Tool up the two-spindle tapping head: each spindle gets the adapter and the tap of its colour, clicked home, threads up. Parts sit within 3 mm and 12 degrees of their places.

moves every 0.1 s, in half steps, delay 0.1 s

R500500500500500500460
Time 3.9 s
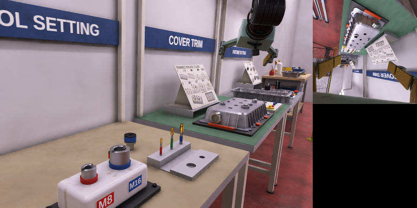C512 R600502524514546588403487522176e604347439

R490504497498500496460
R477512490497498492460
R453524481491496483500
R432534471488496475460
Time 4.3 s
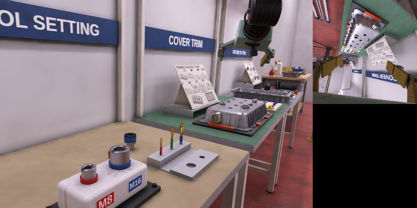C512 R595504522515548587402493521153e601348438

R412542465482494471460
R403546461480494470460
R403548459476494474460
R399550458474494478468
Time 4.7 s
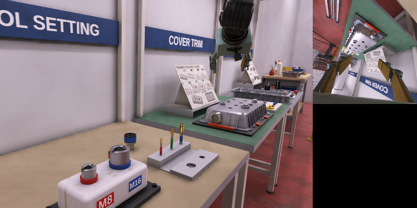C512 R576514515524554581403517517095e587355432

R401550461471494484500
R403548461469494488500
R401548461467492490500
R401548461464490493500
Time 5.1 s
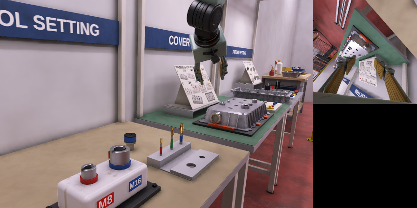C512 R556524506530566569406532510078e578361429

R400550463462488495500
R400548463462486499500
R401548461462486501500
R401548461462484505500
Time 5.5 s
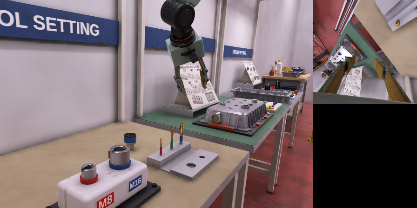C512 R535534497529580553407537494078e571367430

R400550463461482507500
R400548463463480509500
R400548463463480511500
R400548463465478513500
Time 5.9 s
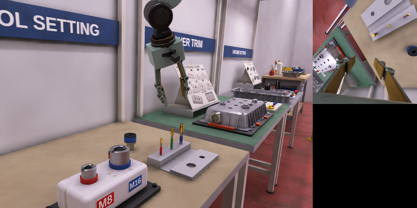C512 R515544489522591535409532474078e565374433

R400550463467476518500
R401548461468476520500
R403546461468476520500
R402548465470476522500
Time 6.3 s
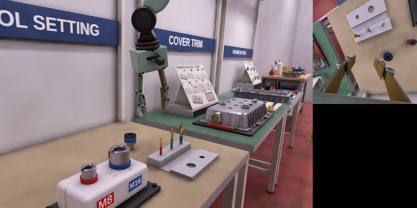C512 R494554480510598518413517454078e559383436

R412546467476476522500
R424538472480480521500
R443528478485484517500
R463520489489490513500
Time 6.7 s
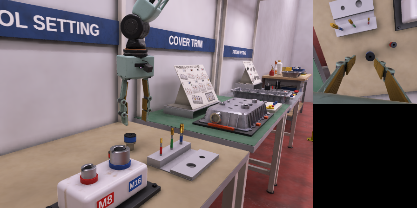C512 R478562473498600505420502440078e554391439

R482512497
R496504502497498508500
R502500502
hold
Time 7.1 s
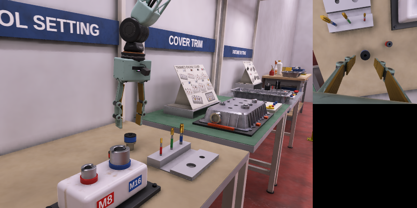C512 R475564473494600503421497438078e553392441

hold
R502510496498500498500
R503526492496500494500
R503546490495500490500
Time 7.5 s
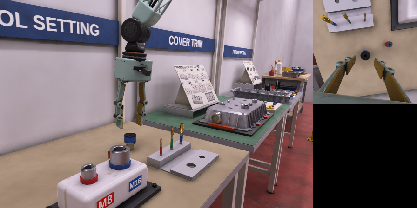C512 R476566472495600502421497438078e552393441

R503560492497500492500
R502558494498500494500
R500542496
R500522500
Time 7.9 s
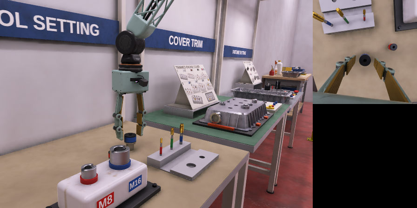C512 R476577471501600500421500438078e547403442

R502508500
hold
hold
R500498500500500502460
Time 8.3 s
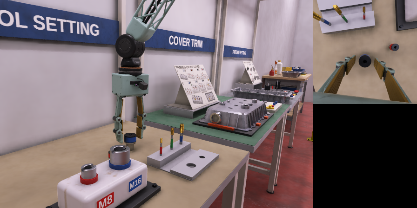C512 R476578471500600500421500438078e547403442

R500500500500500500460
R500500500500500500460
R500500500500500500460
R500500500
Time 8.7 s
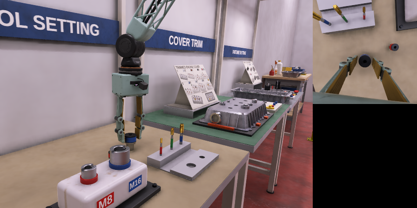C512 R476578471500600500421500438049e547403442

hold
hold
R498492500
R498478500
R500458500
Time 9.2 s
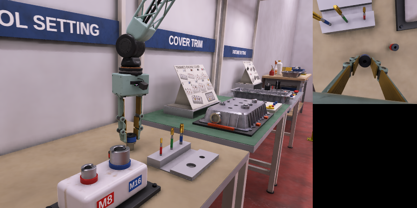C512 R476577471500600500421500438047e547402442

R502442500
R500442500
R500454500
R498472502
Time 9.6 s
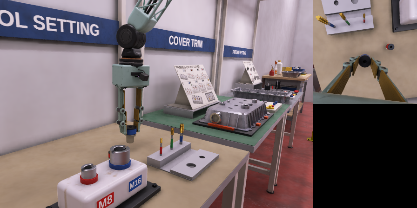C512 R476567471499600500421500438047e551395441

hold
hold
hold
R502494498
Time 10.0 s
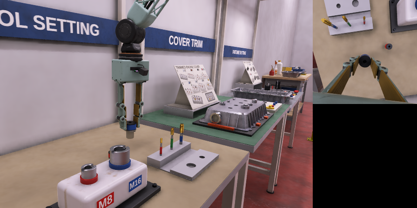C512 R476565471500600500421500438047e551395441

R501482490500498500500
R502470478
R501456454500494500500
R501452430500490500500
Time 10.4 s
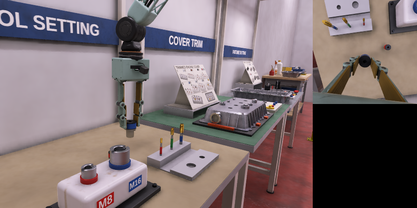C512 R476562468500600500422500438047e553391437

R501450408500488498500
R501452400500488498500
R502456396498488498500
R502458394498486498500
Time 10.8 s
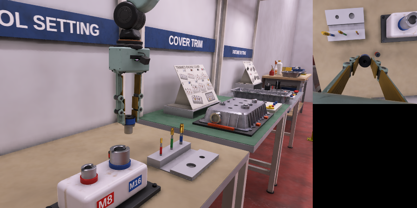C512 R476553449499600501427500431047e556381424

R502462394498486498500
R502462396498486498500
R504462396498484498500
R502466394496484500500
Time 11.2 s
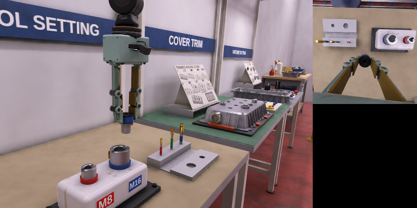C512 R477545428500600501435501424047e558375410

R500468392496484500500
R502472394498486498500
R501480402498486498500
R500490416498488500500
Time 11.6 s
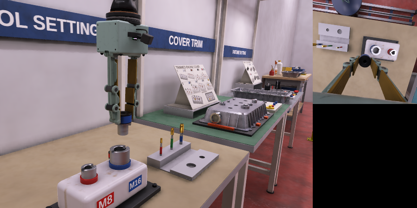C512 R477540406500600501443501418047e560371397

R500506444498492500500
R500518468496496500500
R501522488
R500520498
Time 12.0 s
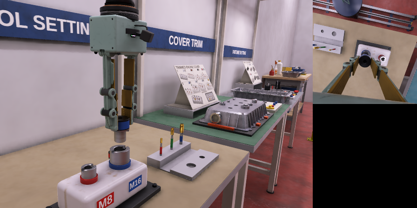C512 R477542395500600501447501415047e559372393

R500512500
R500512500
R500514500
R500520500
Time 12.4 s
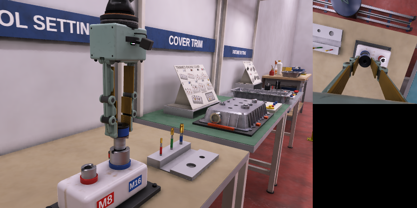C512 R477545395500600500447500415047e557374393

R500524502
R500526502
R500522502
R500518500
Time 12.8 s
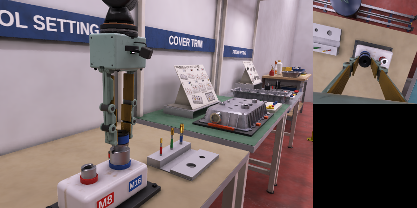C512 R477551395500600499447500415047e554378393

R500510500
R500508502
hold
hold
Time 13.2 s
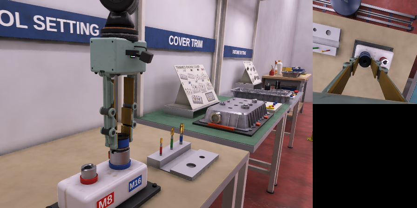C512 R477552395500600499447499415047e554378393

R500508502502520500500
R500508502502544500500
R500508502502566500500
R500506500500580500500
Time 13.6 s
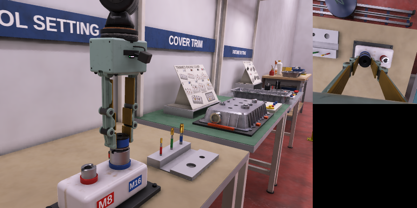C512 R477552395500600500432500427047e554378393

R500506500500586500500
R500506500500588500500
R500506500500588500500
R500506500500588500500
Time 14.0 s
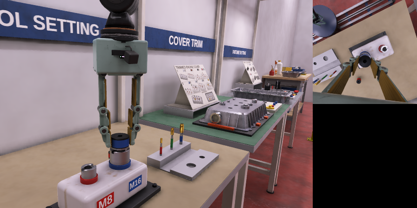C512 R477552395500600500402500480047e554378393

R498506500500586500500
R498504500500588500500
R498504500500588502500
R498504500500588502500
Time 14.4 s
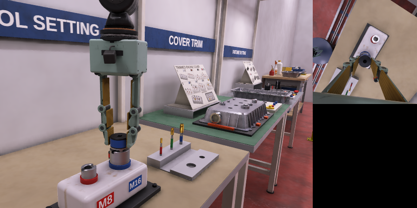C512 R478552395501600500409501541047e554378393

R498504500500588502500
R496504500500588500500
R496504500500586502500
R496504502502588502500
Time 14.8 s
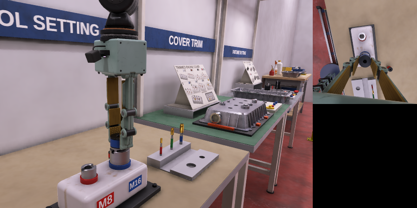C512 R478552395501600500451501587047e554378393

R496504502502588502500
R496500502500588500500
R496498502500588502500
R502496500500482500500
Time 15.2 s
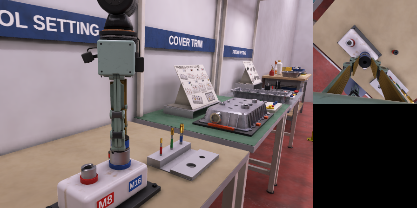C512 R477553395501600500511500599047e553379393

hold
hold
hold
hold
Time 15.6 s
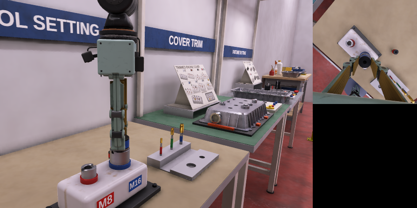C512 R477553395501600499496501600047e554379393

R500504500
R500508500502498502500
R500514500
R502518502
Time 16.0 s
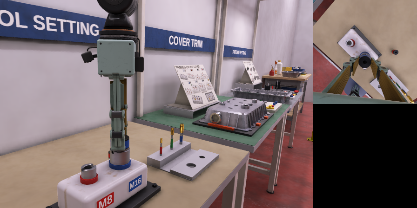C512 R477553394500600500495500600047e554378392

R500520502
R500518502
R502508502
R502500502
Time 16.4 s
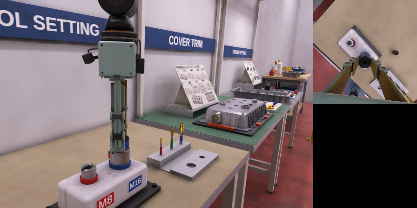C512 R477554394500600500494500600047e553379393

R502498502
R502498502500502498500
hold
hold
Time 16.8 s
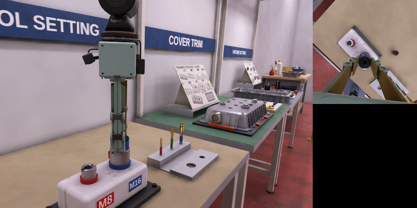C512 R477554394500600500494500600047e553379393

R500496500500500500500
hold
hold
hold
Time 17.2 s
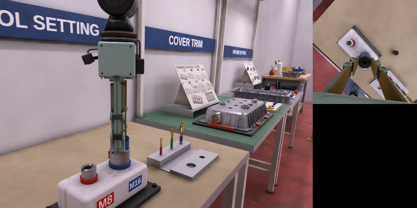C512 R477554394501600500494500600047e553379393

hold
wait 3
R500496500500500500521
R500500500
hold
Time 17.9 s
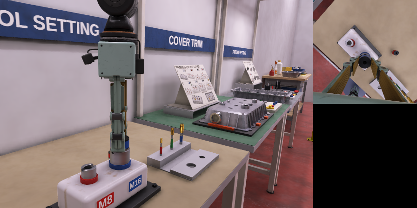C512 R477554394500600500494500600049e553379393

hold
hold
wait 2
R500490500500504500500
R502472500500506500500
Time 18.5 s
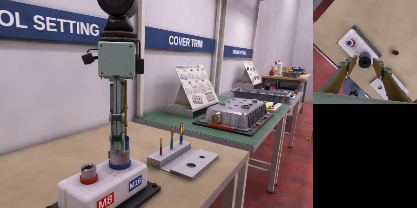C512 R477554394500600500494500600068e553379393

R502454502500514502500
R500442504500524506500
R495446514499532510500
R492456529499534514500
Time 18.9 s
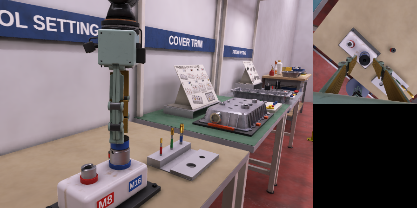C512 R477544395497600500508500600068e560371393

R485478543499534516500
R486498551499534516500
R484512551499534518500
R484518553497534518500
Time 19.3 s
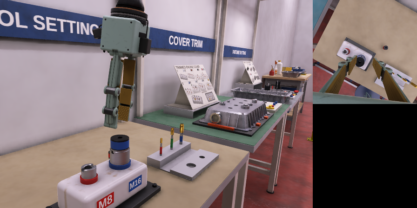C512 R474541404486599501532504595068e563368398

R484522551497534518500
R484524549497534518500
R486528549497534518500
R486528551495534518500
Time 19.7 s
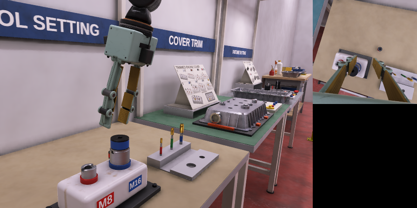C512 R471545414475597503553512584068e563369404

R486532553495536514500
R486536551494536506500
R486538549492536497500
R486538551491536491500
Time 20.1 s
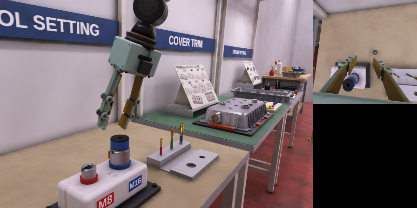C512 R468552425470595505572519567068e558375411

R486538547491536487500
R487542543491534485500
R489546539491534485500
R491548535493534485500
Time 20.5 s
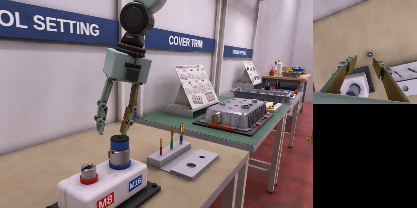C512 R466560434481598504588516545068e551385417

R494546528495530486500
R495544520495524488500
R497534512497518492500
R500524504498512496500
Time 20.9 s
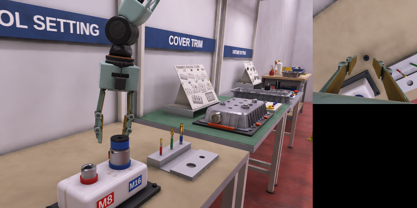C512 R464570439492600502596508525068e545396421

R500514500500508498500
hold
hold
R500500500500500500490
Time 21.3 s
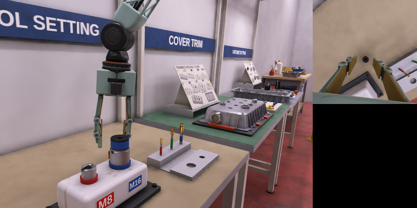C512 R464572440494600502598506521068e544397421

R500512500500500498500
R502524498500500496500
R502536498498498494500
R502540498499498492500
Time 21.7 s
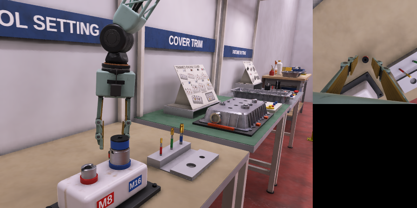C512 R464575439496600502598504521058e541401421

R500534500499500492500
R500522498
R502510500
hold
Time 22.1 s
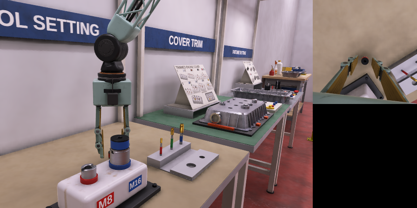C512 R465582439500600501598500521058e538406422

hold
hold
R500500500500500500460
hold
hold
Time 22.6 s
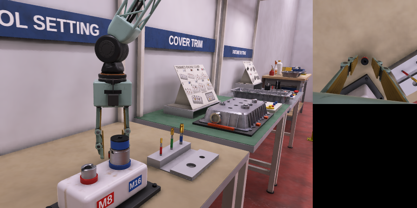C512 R465582439500600501598500521057e538406422

hold
hold
hold
hold
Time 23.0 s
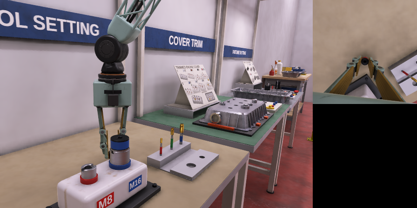C512 R465582439500600501598500521029e538406422

hold
R500492500
R500480500
R500462500
R500448500
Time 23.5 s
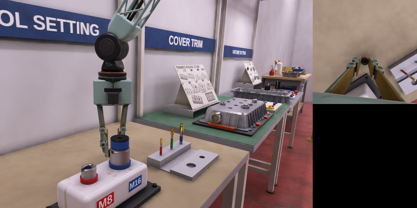C512 R465578439499600501598500521029e540403422

R500446500
R500458500
R500476500
R500492500
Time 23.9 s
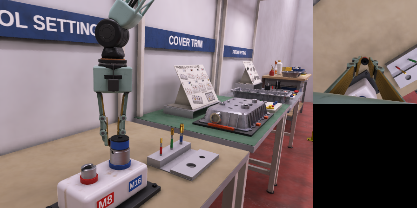C512 R465569439500600501598500521029e543398421

hold
hold
R500482498
R500464494
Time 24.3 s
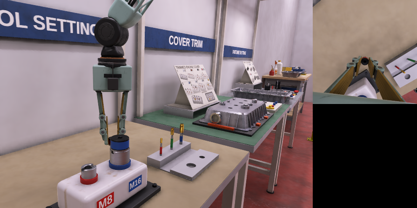C512 R465569439500600501598500521029e543397421

R499438480500498500500
R499426464498494498500
R498424440500492498500
R498430422500490498500
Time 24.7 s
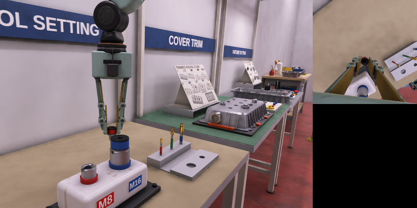C512 R465555432499600500597501524029e549388416

R497444408500488498500
R495454401498486498500
R496466397498486498500
R498470396498486498500
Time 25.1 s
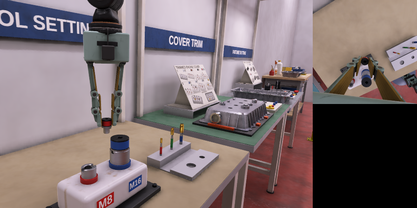C512 R464545413500600501594500533029e552381403

R498476394498486500500
R498482394498486500500
R496488391498486500500
R496496393498486498500
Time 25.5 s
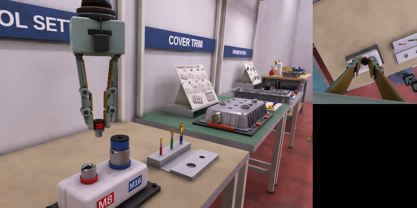C512 R463541391500600501591500542029e553379390

R497512408498488500500
R497528426496490500500
R499536456
R499536482
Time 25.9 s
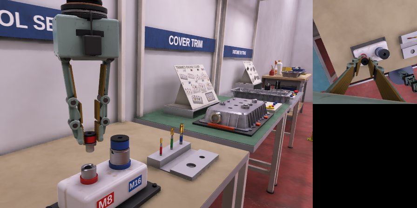C512 R463545375501600501587499549029e551382380

R500530498
R500522500
R500516500
R500514500
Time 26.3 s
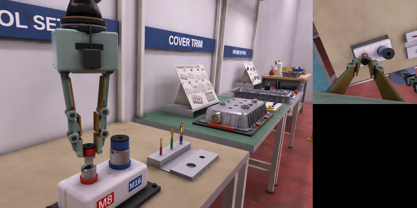C512 R463551374500600500587500549029e548385381

R500518502
R500518500
R500522500
R500520500
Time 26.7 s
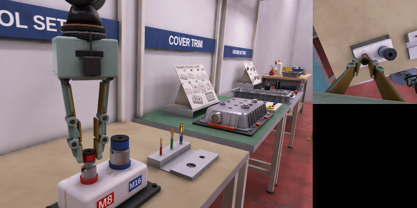C512 R463554374501600500587500549029e547387380

hold
hold
hold
R500502500500468500500
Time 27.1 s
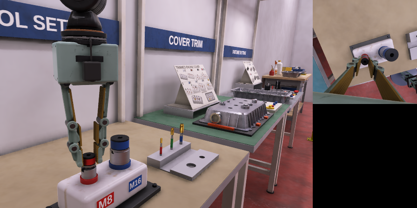C512 R463556374500600500587500549029e546388380

R500502500500436500500
R500502500500420500500
R502502500500418500500
R500502500500414500500
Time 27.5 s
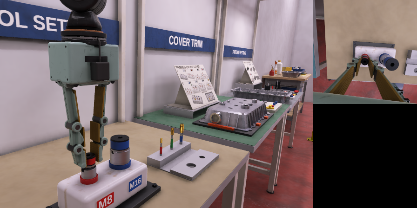C512 R463556374500600500552500585029e546388380

R500502500500414500500
R500502500500414500500
R502502502500416500500
R500500502500418500500
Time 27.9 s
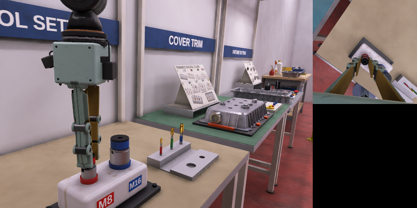C512 R463556374500600500493500600029e546388380

R500506500500440500500
R500512500
R500518500500492500500
R500524500
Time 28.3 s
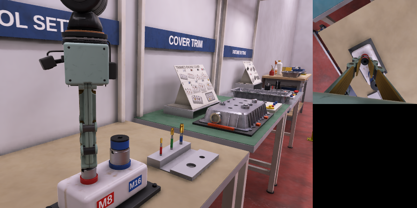C512 R463556374500600500467500594029e546388380

R500522500
hold
R502508500
R502500500
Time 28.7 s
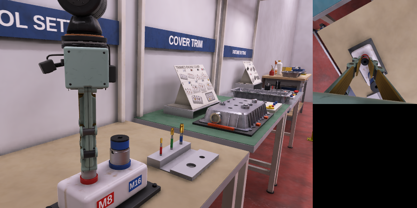C512 R463558374500600500466500594029e546389380

R500498500
hold
hold
R502498500500502500521
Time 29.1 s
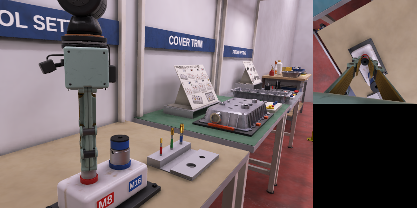C512 R463558374500600500467500594029e546389380

hold
hold
R500498500
hold
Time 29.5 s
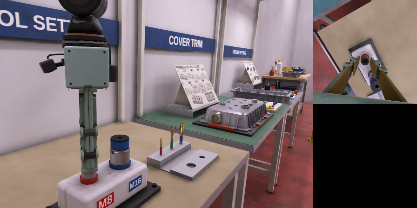C512 R463558374500600500467500594050e546389380

hold
R500494500
R500480500
R502460504500500504500
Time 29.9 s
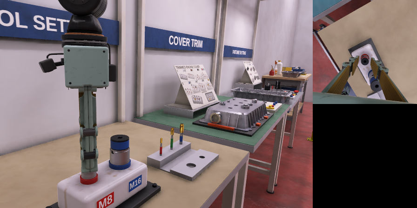C512 R463556374500600500467500594050e546388380

R509436515497500510500
R520426532495500518500
R536438559490498525500
R547460574488498527500
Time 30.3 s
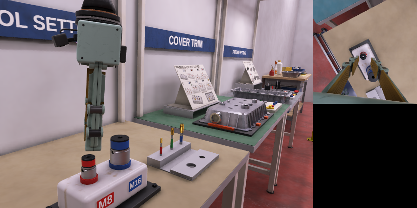C512 R467543380488599497467499594050e558374386

R545482570490500523500
R534492553493500516500
R527498542495500512500
R525498544495500512500
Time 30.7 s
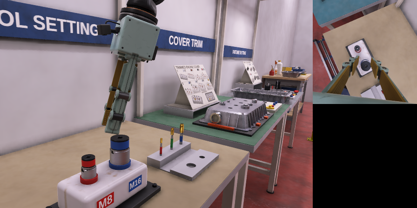C512 R474541393474596491467500594050e567364396

R523498538495500512500
R520500532497500508500
R518504527498500506500
R518502525498500506500
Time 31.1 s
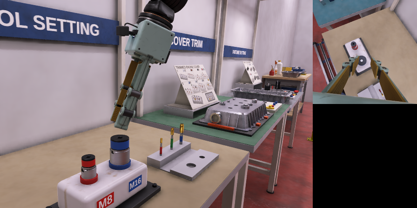C512 R479540400467594488467500594050e570362402

R518502527497500508500
R518502525497500508500
R518502529497500508500
R533506549
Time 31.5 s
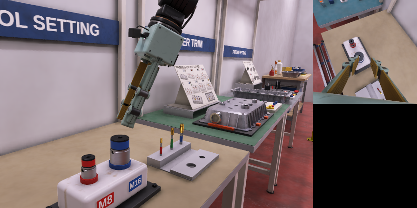C512 R482541405462591487467500594050e572361407

R549508576
R559514593
R561522593
R561532591
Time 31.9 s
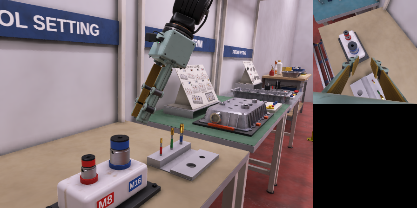C512 R493543422460591486467500594050e576360420

R560538587
R552552580502500496500
R545568570
R531580546
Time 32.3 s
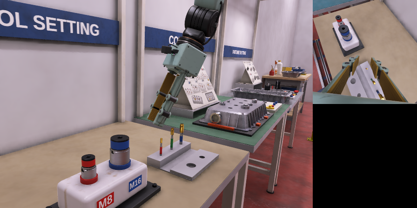C512 R504553439461591486466501594050e575366435

R516582525
R505570508
R500558502
R500542500
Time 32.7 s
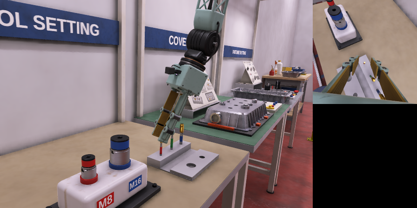C512 R506568442462591486466501594050e566377442

R500528500
R500514500
R500504500
hold
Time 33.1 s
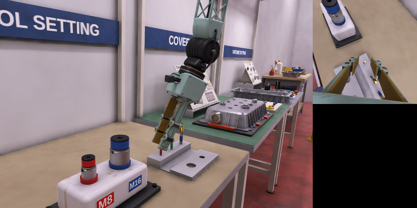C512 R506572442462591486467500594050e564380442

hold
R500500500500500500460
R500500500500500500460
R500500500500500500460
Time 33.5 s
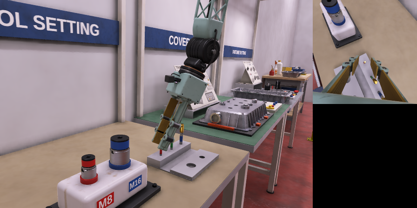C512 R506572442462591487467500594044e564380442

R500498500500500500460
R500498500500500500470
R500500500
hold
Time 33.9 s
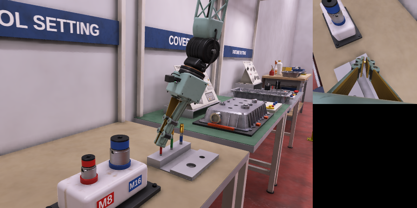C512 R506572442462591487467500594006e564380442

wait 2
R500490500
R500476500
R500458500
R500448500
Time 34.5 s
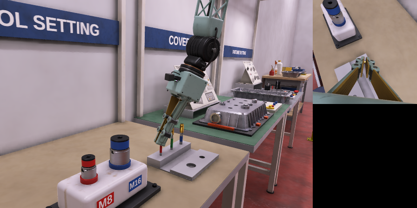C512 R506569442462591487467500594005e567376441

R500452500
R500464498
R498482500
hold
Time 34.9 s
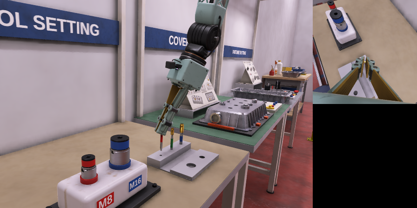C512 R506560442462591487467500594005e572370438

hold
hold
R500482498
R498460496
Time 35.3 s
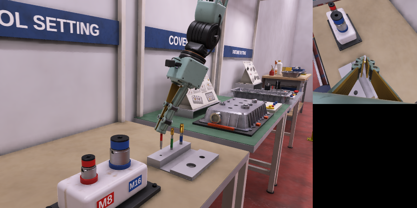C512 R506560442462591486467500594005e572369438

R491432483
R482418471
R469416452
R461422435
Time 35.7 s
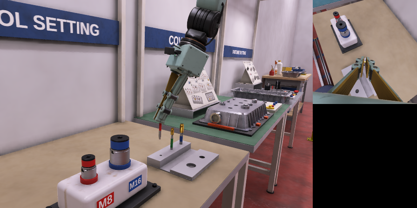C512 R504545438462591487467500594005e581359429

R450436422
R444446414
R441458409
R439466405498500502500
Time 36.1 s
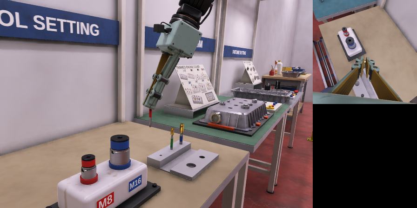C512 R494533422463592488467499594005e583353415

R439474405
R437478403
R437482403
R437486403
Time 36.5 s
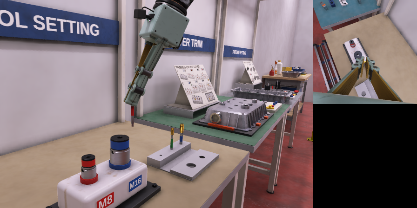C512 R481528402463592488467499594005e580354402

R437492403
R437500405
R442512414
R453526426
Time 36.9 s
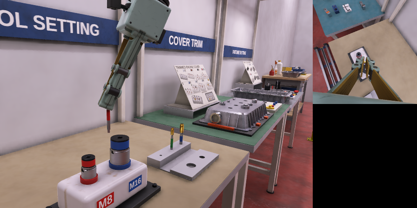C512 R469527383463592488467499594005e573359391

R469534454
R486536479
R494530496
R500522500
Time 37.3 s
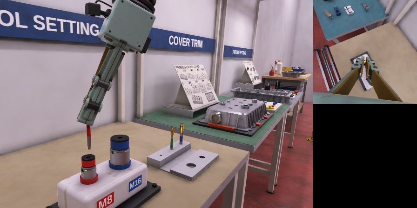C512 R463534374462592487467499594005e567364387

R500516502
R500516502
R500516500
R500516500
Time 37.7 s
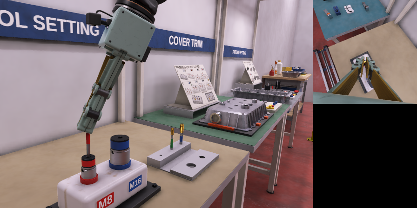C512 R463538374462591487467500594005e565366387

R502518500
R502522500
R500522500
R500520500
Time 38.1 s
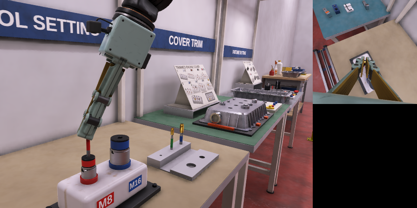C512 R463542374462591487467500594005e563368387

R500516500
R500516500
hold
hold
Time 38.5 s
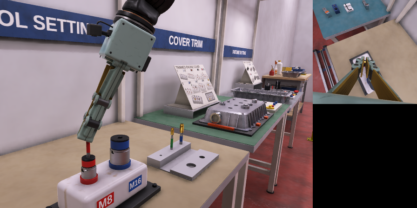C512 R463542374461591487467500594005e563368387

R498502500500500500500
hold
hold
hold
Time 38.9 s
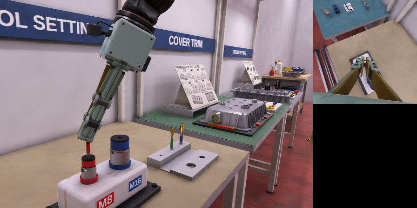C512 R463542374461591486467500594005e563368387

R500500500
hold
hold
hold
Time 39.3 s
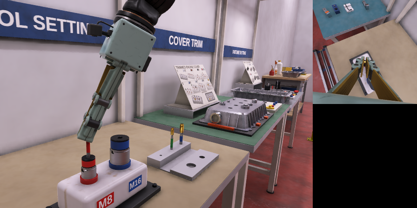C512 R463542374461591487467500594005e563368387

hold
hold
hold
hold
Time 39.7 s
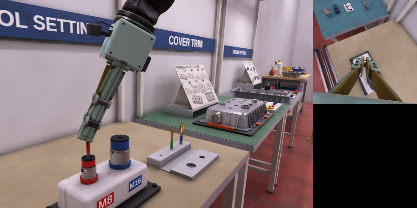C512 R463542374461591486467500594005e563368387

R500500500500500500536
hold
hold
hold
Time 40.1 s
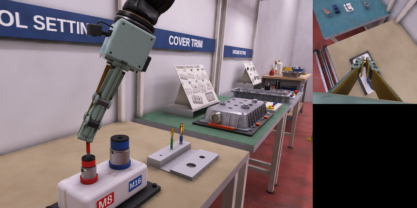C512 R463542374461591486467500594017e563368387

hold
hold
hold
R500492500
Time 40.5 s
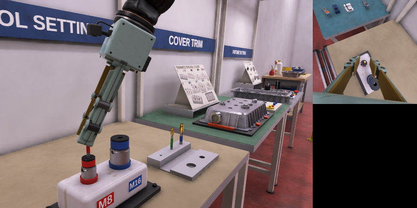C512 R463542374461591486467500594042e563368387

R500482502
R504454504
R509434513500500502500
R527444538498500504500
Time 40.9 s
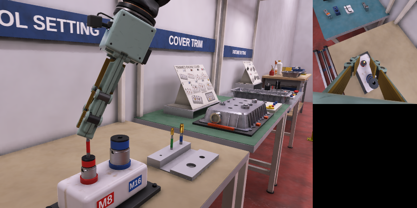C512 R464534375460591487467500594042e568363388

R545478566498500504500
R552504584
R560512589
R563516591500500496500
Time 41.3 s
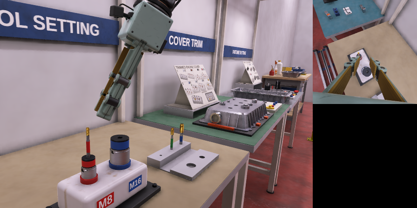C512 R474531391458590485467500594042e575358398

R563522593
R563524591502500496500
R563526591502500496500
R564526589
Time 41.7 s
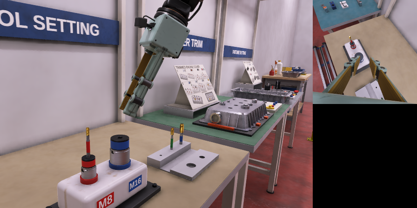C512 R486535410459590486467500594042e578356410

R562528589
R563528591502500496500
R562528589
R562526589502502494500
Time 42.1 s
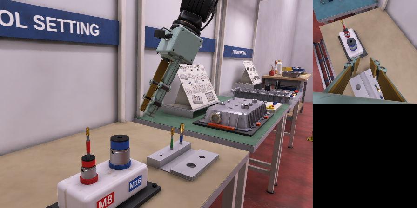C512 R499540428460590486466500594042e581357424

R562528589
R562528589
R560528589
R560530587
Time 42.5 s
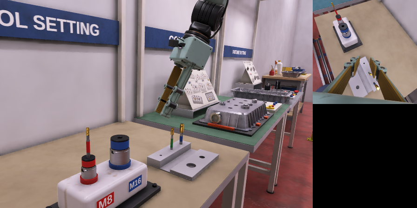C512 R511545447461591486467500594042e584359438

R560532587502500496500
R558536586
R554538584
R543546565
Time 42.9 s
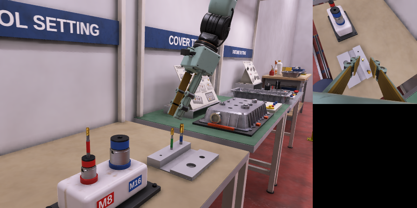C512 R523552464462591486466501594042e588364453

R529556544
R514558521
R505556508
R502542502
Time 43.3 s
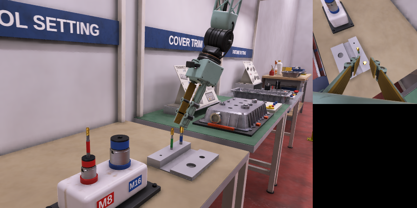C512 R527564470462592486466501594042e584373463

R500528500
R500514500
hold
hold
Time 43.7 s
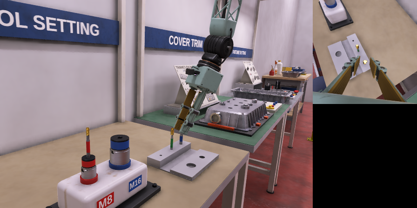C512 R527568471463592487467500594042e581376464

hold
hold
R500500500500500500460
R500500500500500500460
R500500500500500500460
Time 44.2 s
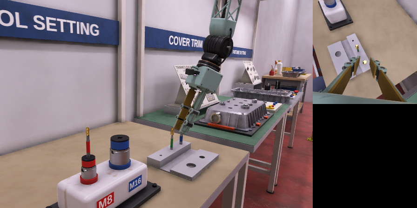C512 R527568471463592487467500594040e581376464

R500500500500500500466
hold
hold
hold
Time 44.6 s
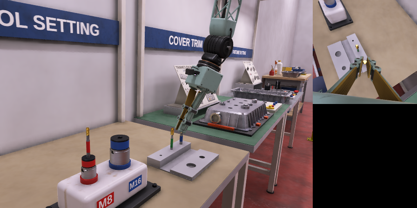C512 R527568471463592487467500594014e581376464

R500490500
R500476500
R500460498
R500448498
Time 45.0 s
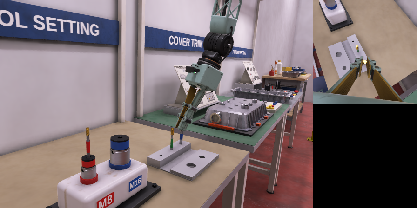C512 R527563471462592487467500594014e584372462

R500450500
R502462500
R498480500
hold
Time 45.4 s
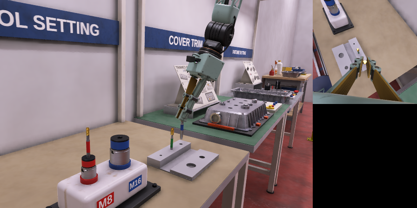C512 R527555470463592487467500594014e589366458

R500498500
hold
hold
R500488500
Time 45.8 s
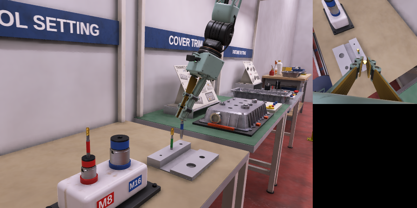C512 R527555470463592487467500594014e589366458

R498470498
R493446489
R486426477
R475418458
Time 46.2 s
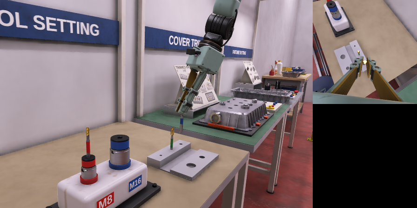C512 R525545468462592487467500594014e594359452

R464420441
R453434428
R448446420
R444456416
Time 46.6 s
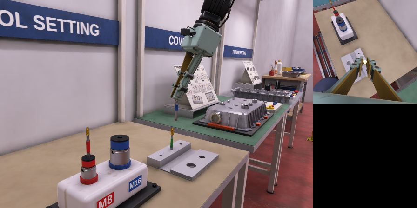C512 R517531454463592488467499594014e597350436

R442464412
R439470409
R441476407
R441480409
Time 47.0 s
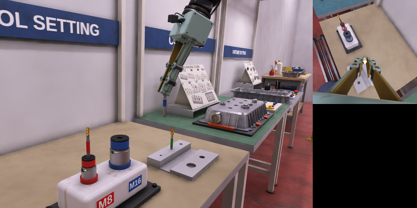C512 R505525436464592488467499594014e595347423

R439482409
R439484409
R439488407
R439490407
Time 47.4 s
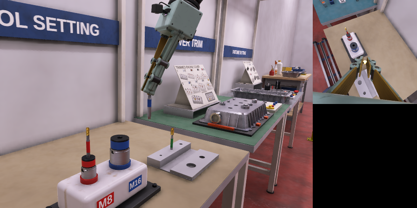C512 R492522417464592488467499594014e590348411

R439492407
R444496414
R449502424
R462512445
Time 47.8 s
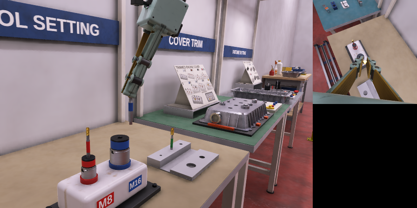C512 R481522399464592488467499594014e584351401

R476520466
R489522485
R496520498
R500518502
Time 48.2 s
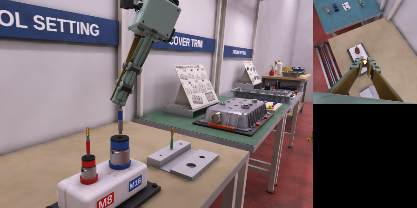C512 R478526394463592487467500594014e580354399

R500516502
R502516502
R502520502
R500524502
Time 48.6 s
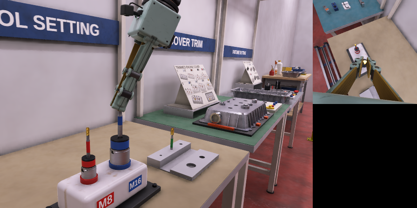C512 R478530395463592487467500594014e577356399

R500526500
R500526500
R502524500
R502516500
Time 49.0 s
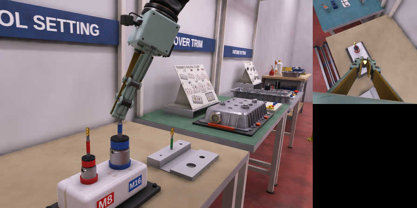C512 R478535395462592487467500594014e574358400

hold
hold
hold
R500500500500500500500
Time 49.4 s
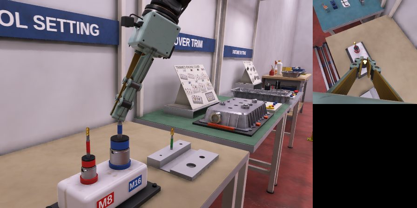C512 R478535395462592487467500594014e574359400

hold
hold
hold
hold
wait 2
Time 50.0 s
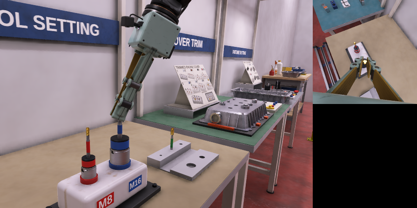C512 R478535395462592487467500594014e574359400

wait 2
R500500500500500500540
R500500500500500500540
R500500500500500500540
R500500500500500500540
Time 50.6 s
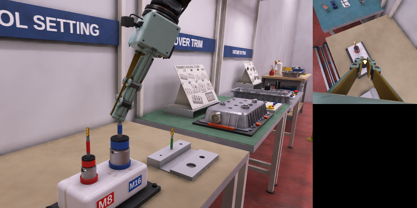C512 R478535395462592487467500594023e574359400

R500500500500500500530
hold
hold
hold
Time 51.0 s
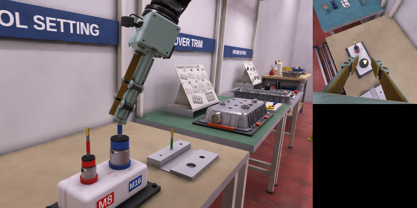C512 R478535395462592487467500594054e574359400

hold
hold
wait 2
R500496500
R500488500
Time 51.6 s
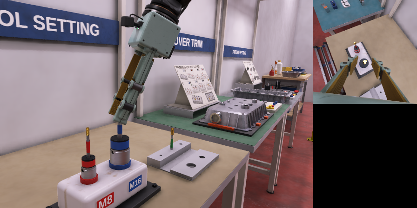C512 R478535395462592487467500594060e574358400

R504472502
R512448505
R523428508
R539422513
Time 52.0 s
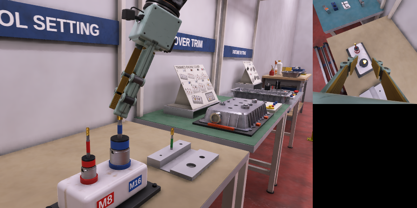C512 R479527395462591487467500594060e582352400

R549432518500500498500
R551448518
R543464513
R531480510
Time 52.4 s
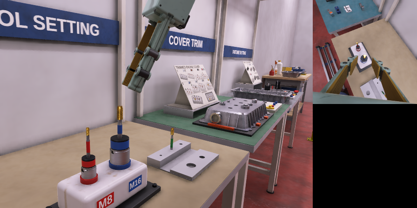C512 R488514398461591487467500594060e595343401

R520490507
R508496503
hold
hold
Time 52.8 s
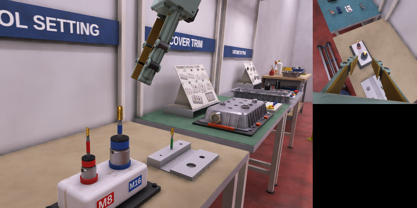C512 R492511400462591487467500594060e598342401

hold
hold
hold
hold
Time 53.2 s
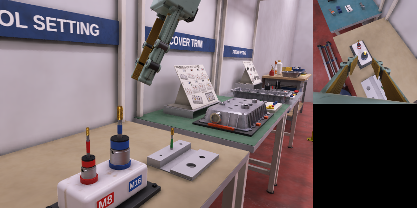C512 R492512400462592487467500594060e597342401

hold
hold
hold
hold
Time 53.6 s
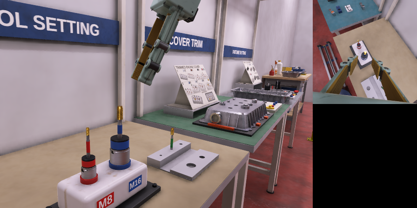C512 R492512400462592487467500594060e597342401

hold
hold
hold
hold
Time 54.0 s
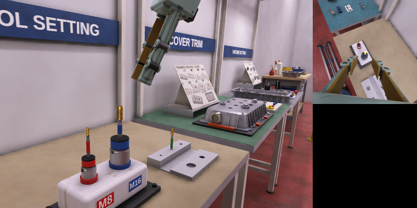C512 R492512400462592487467500594060e597342401

done
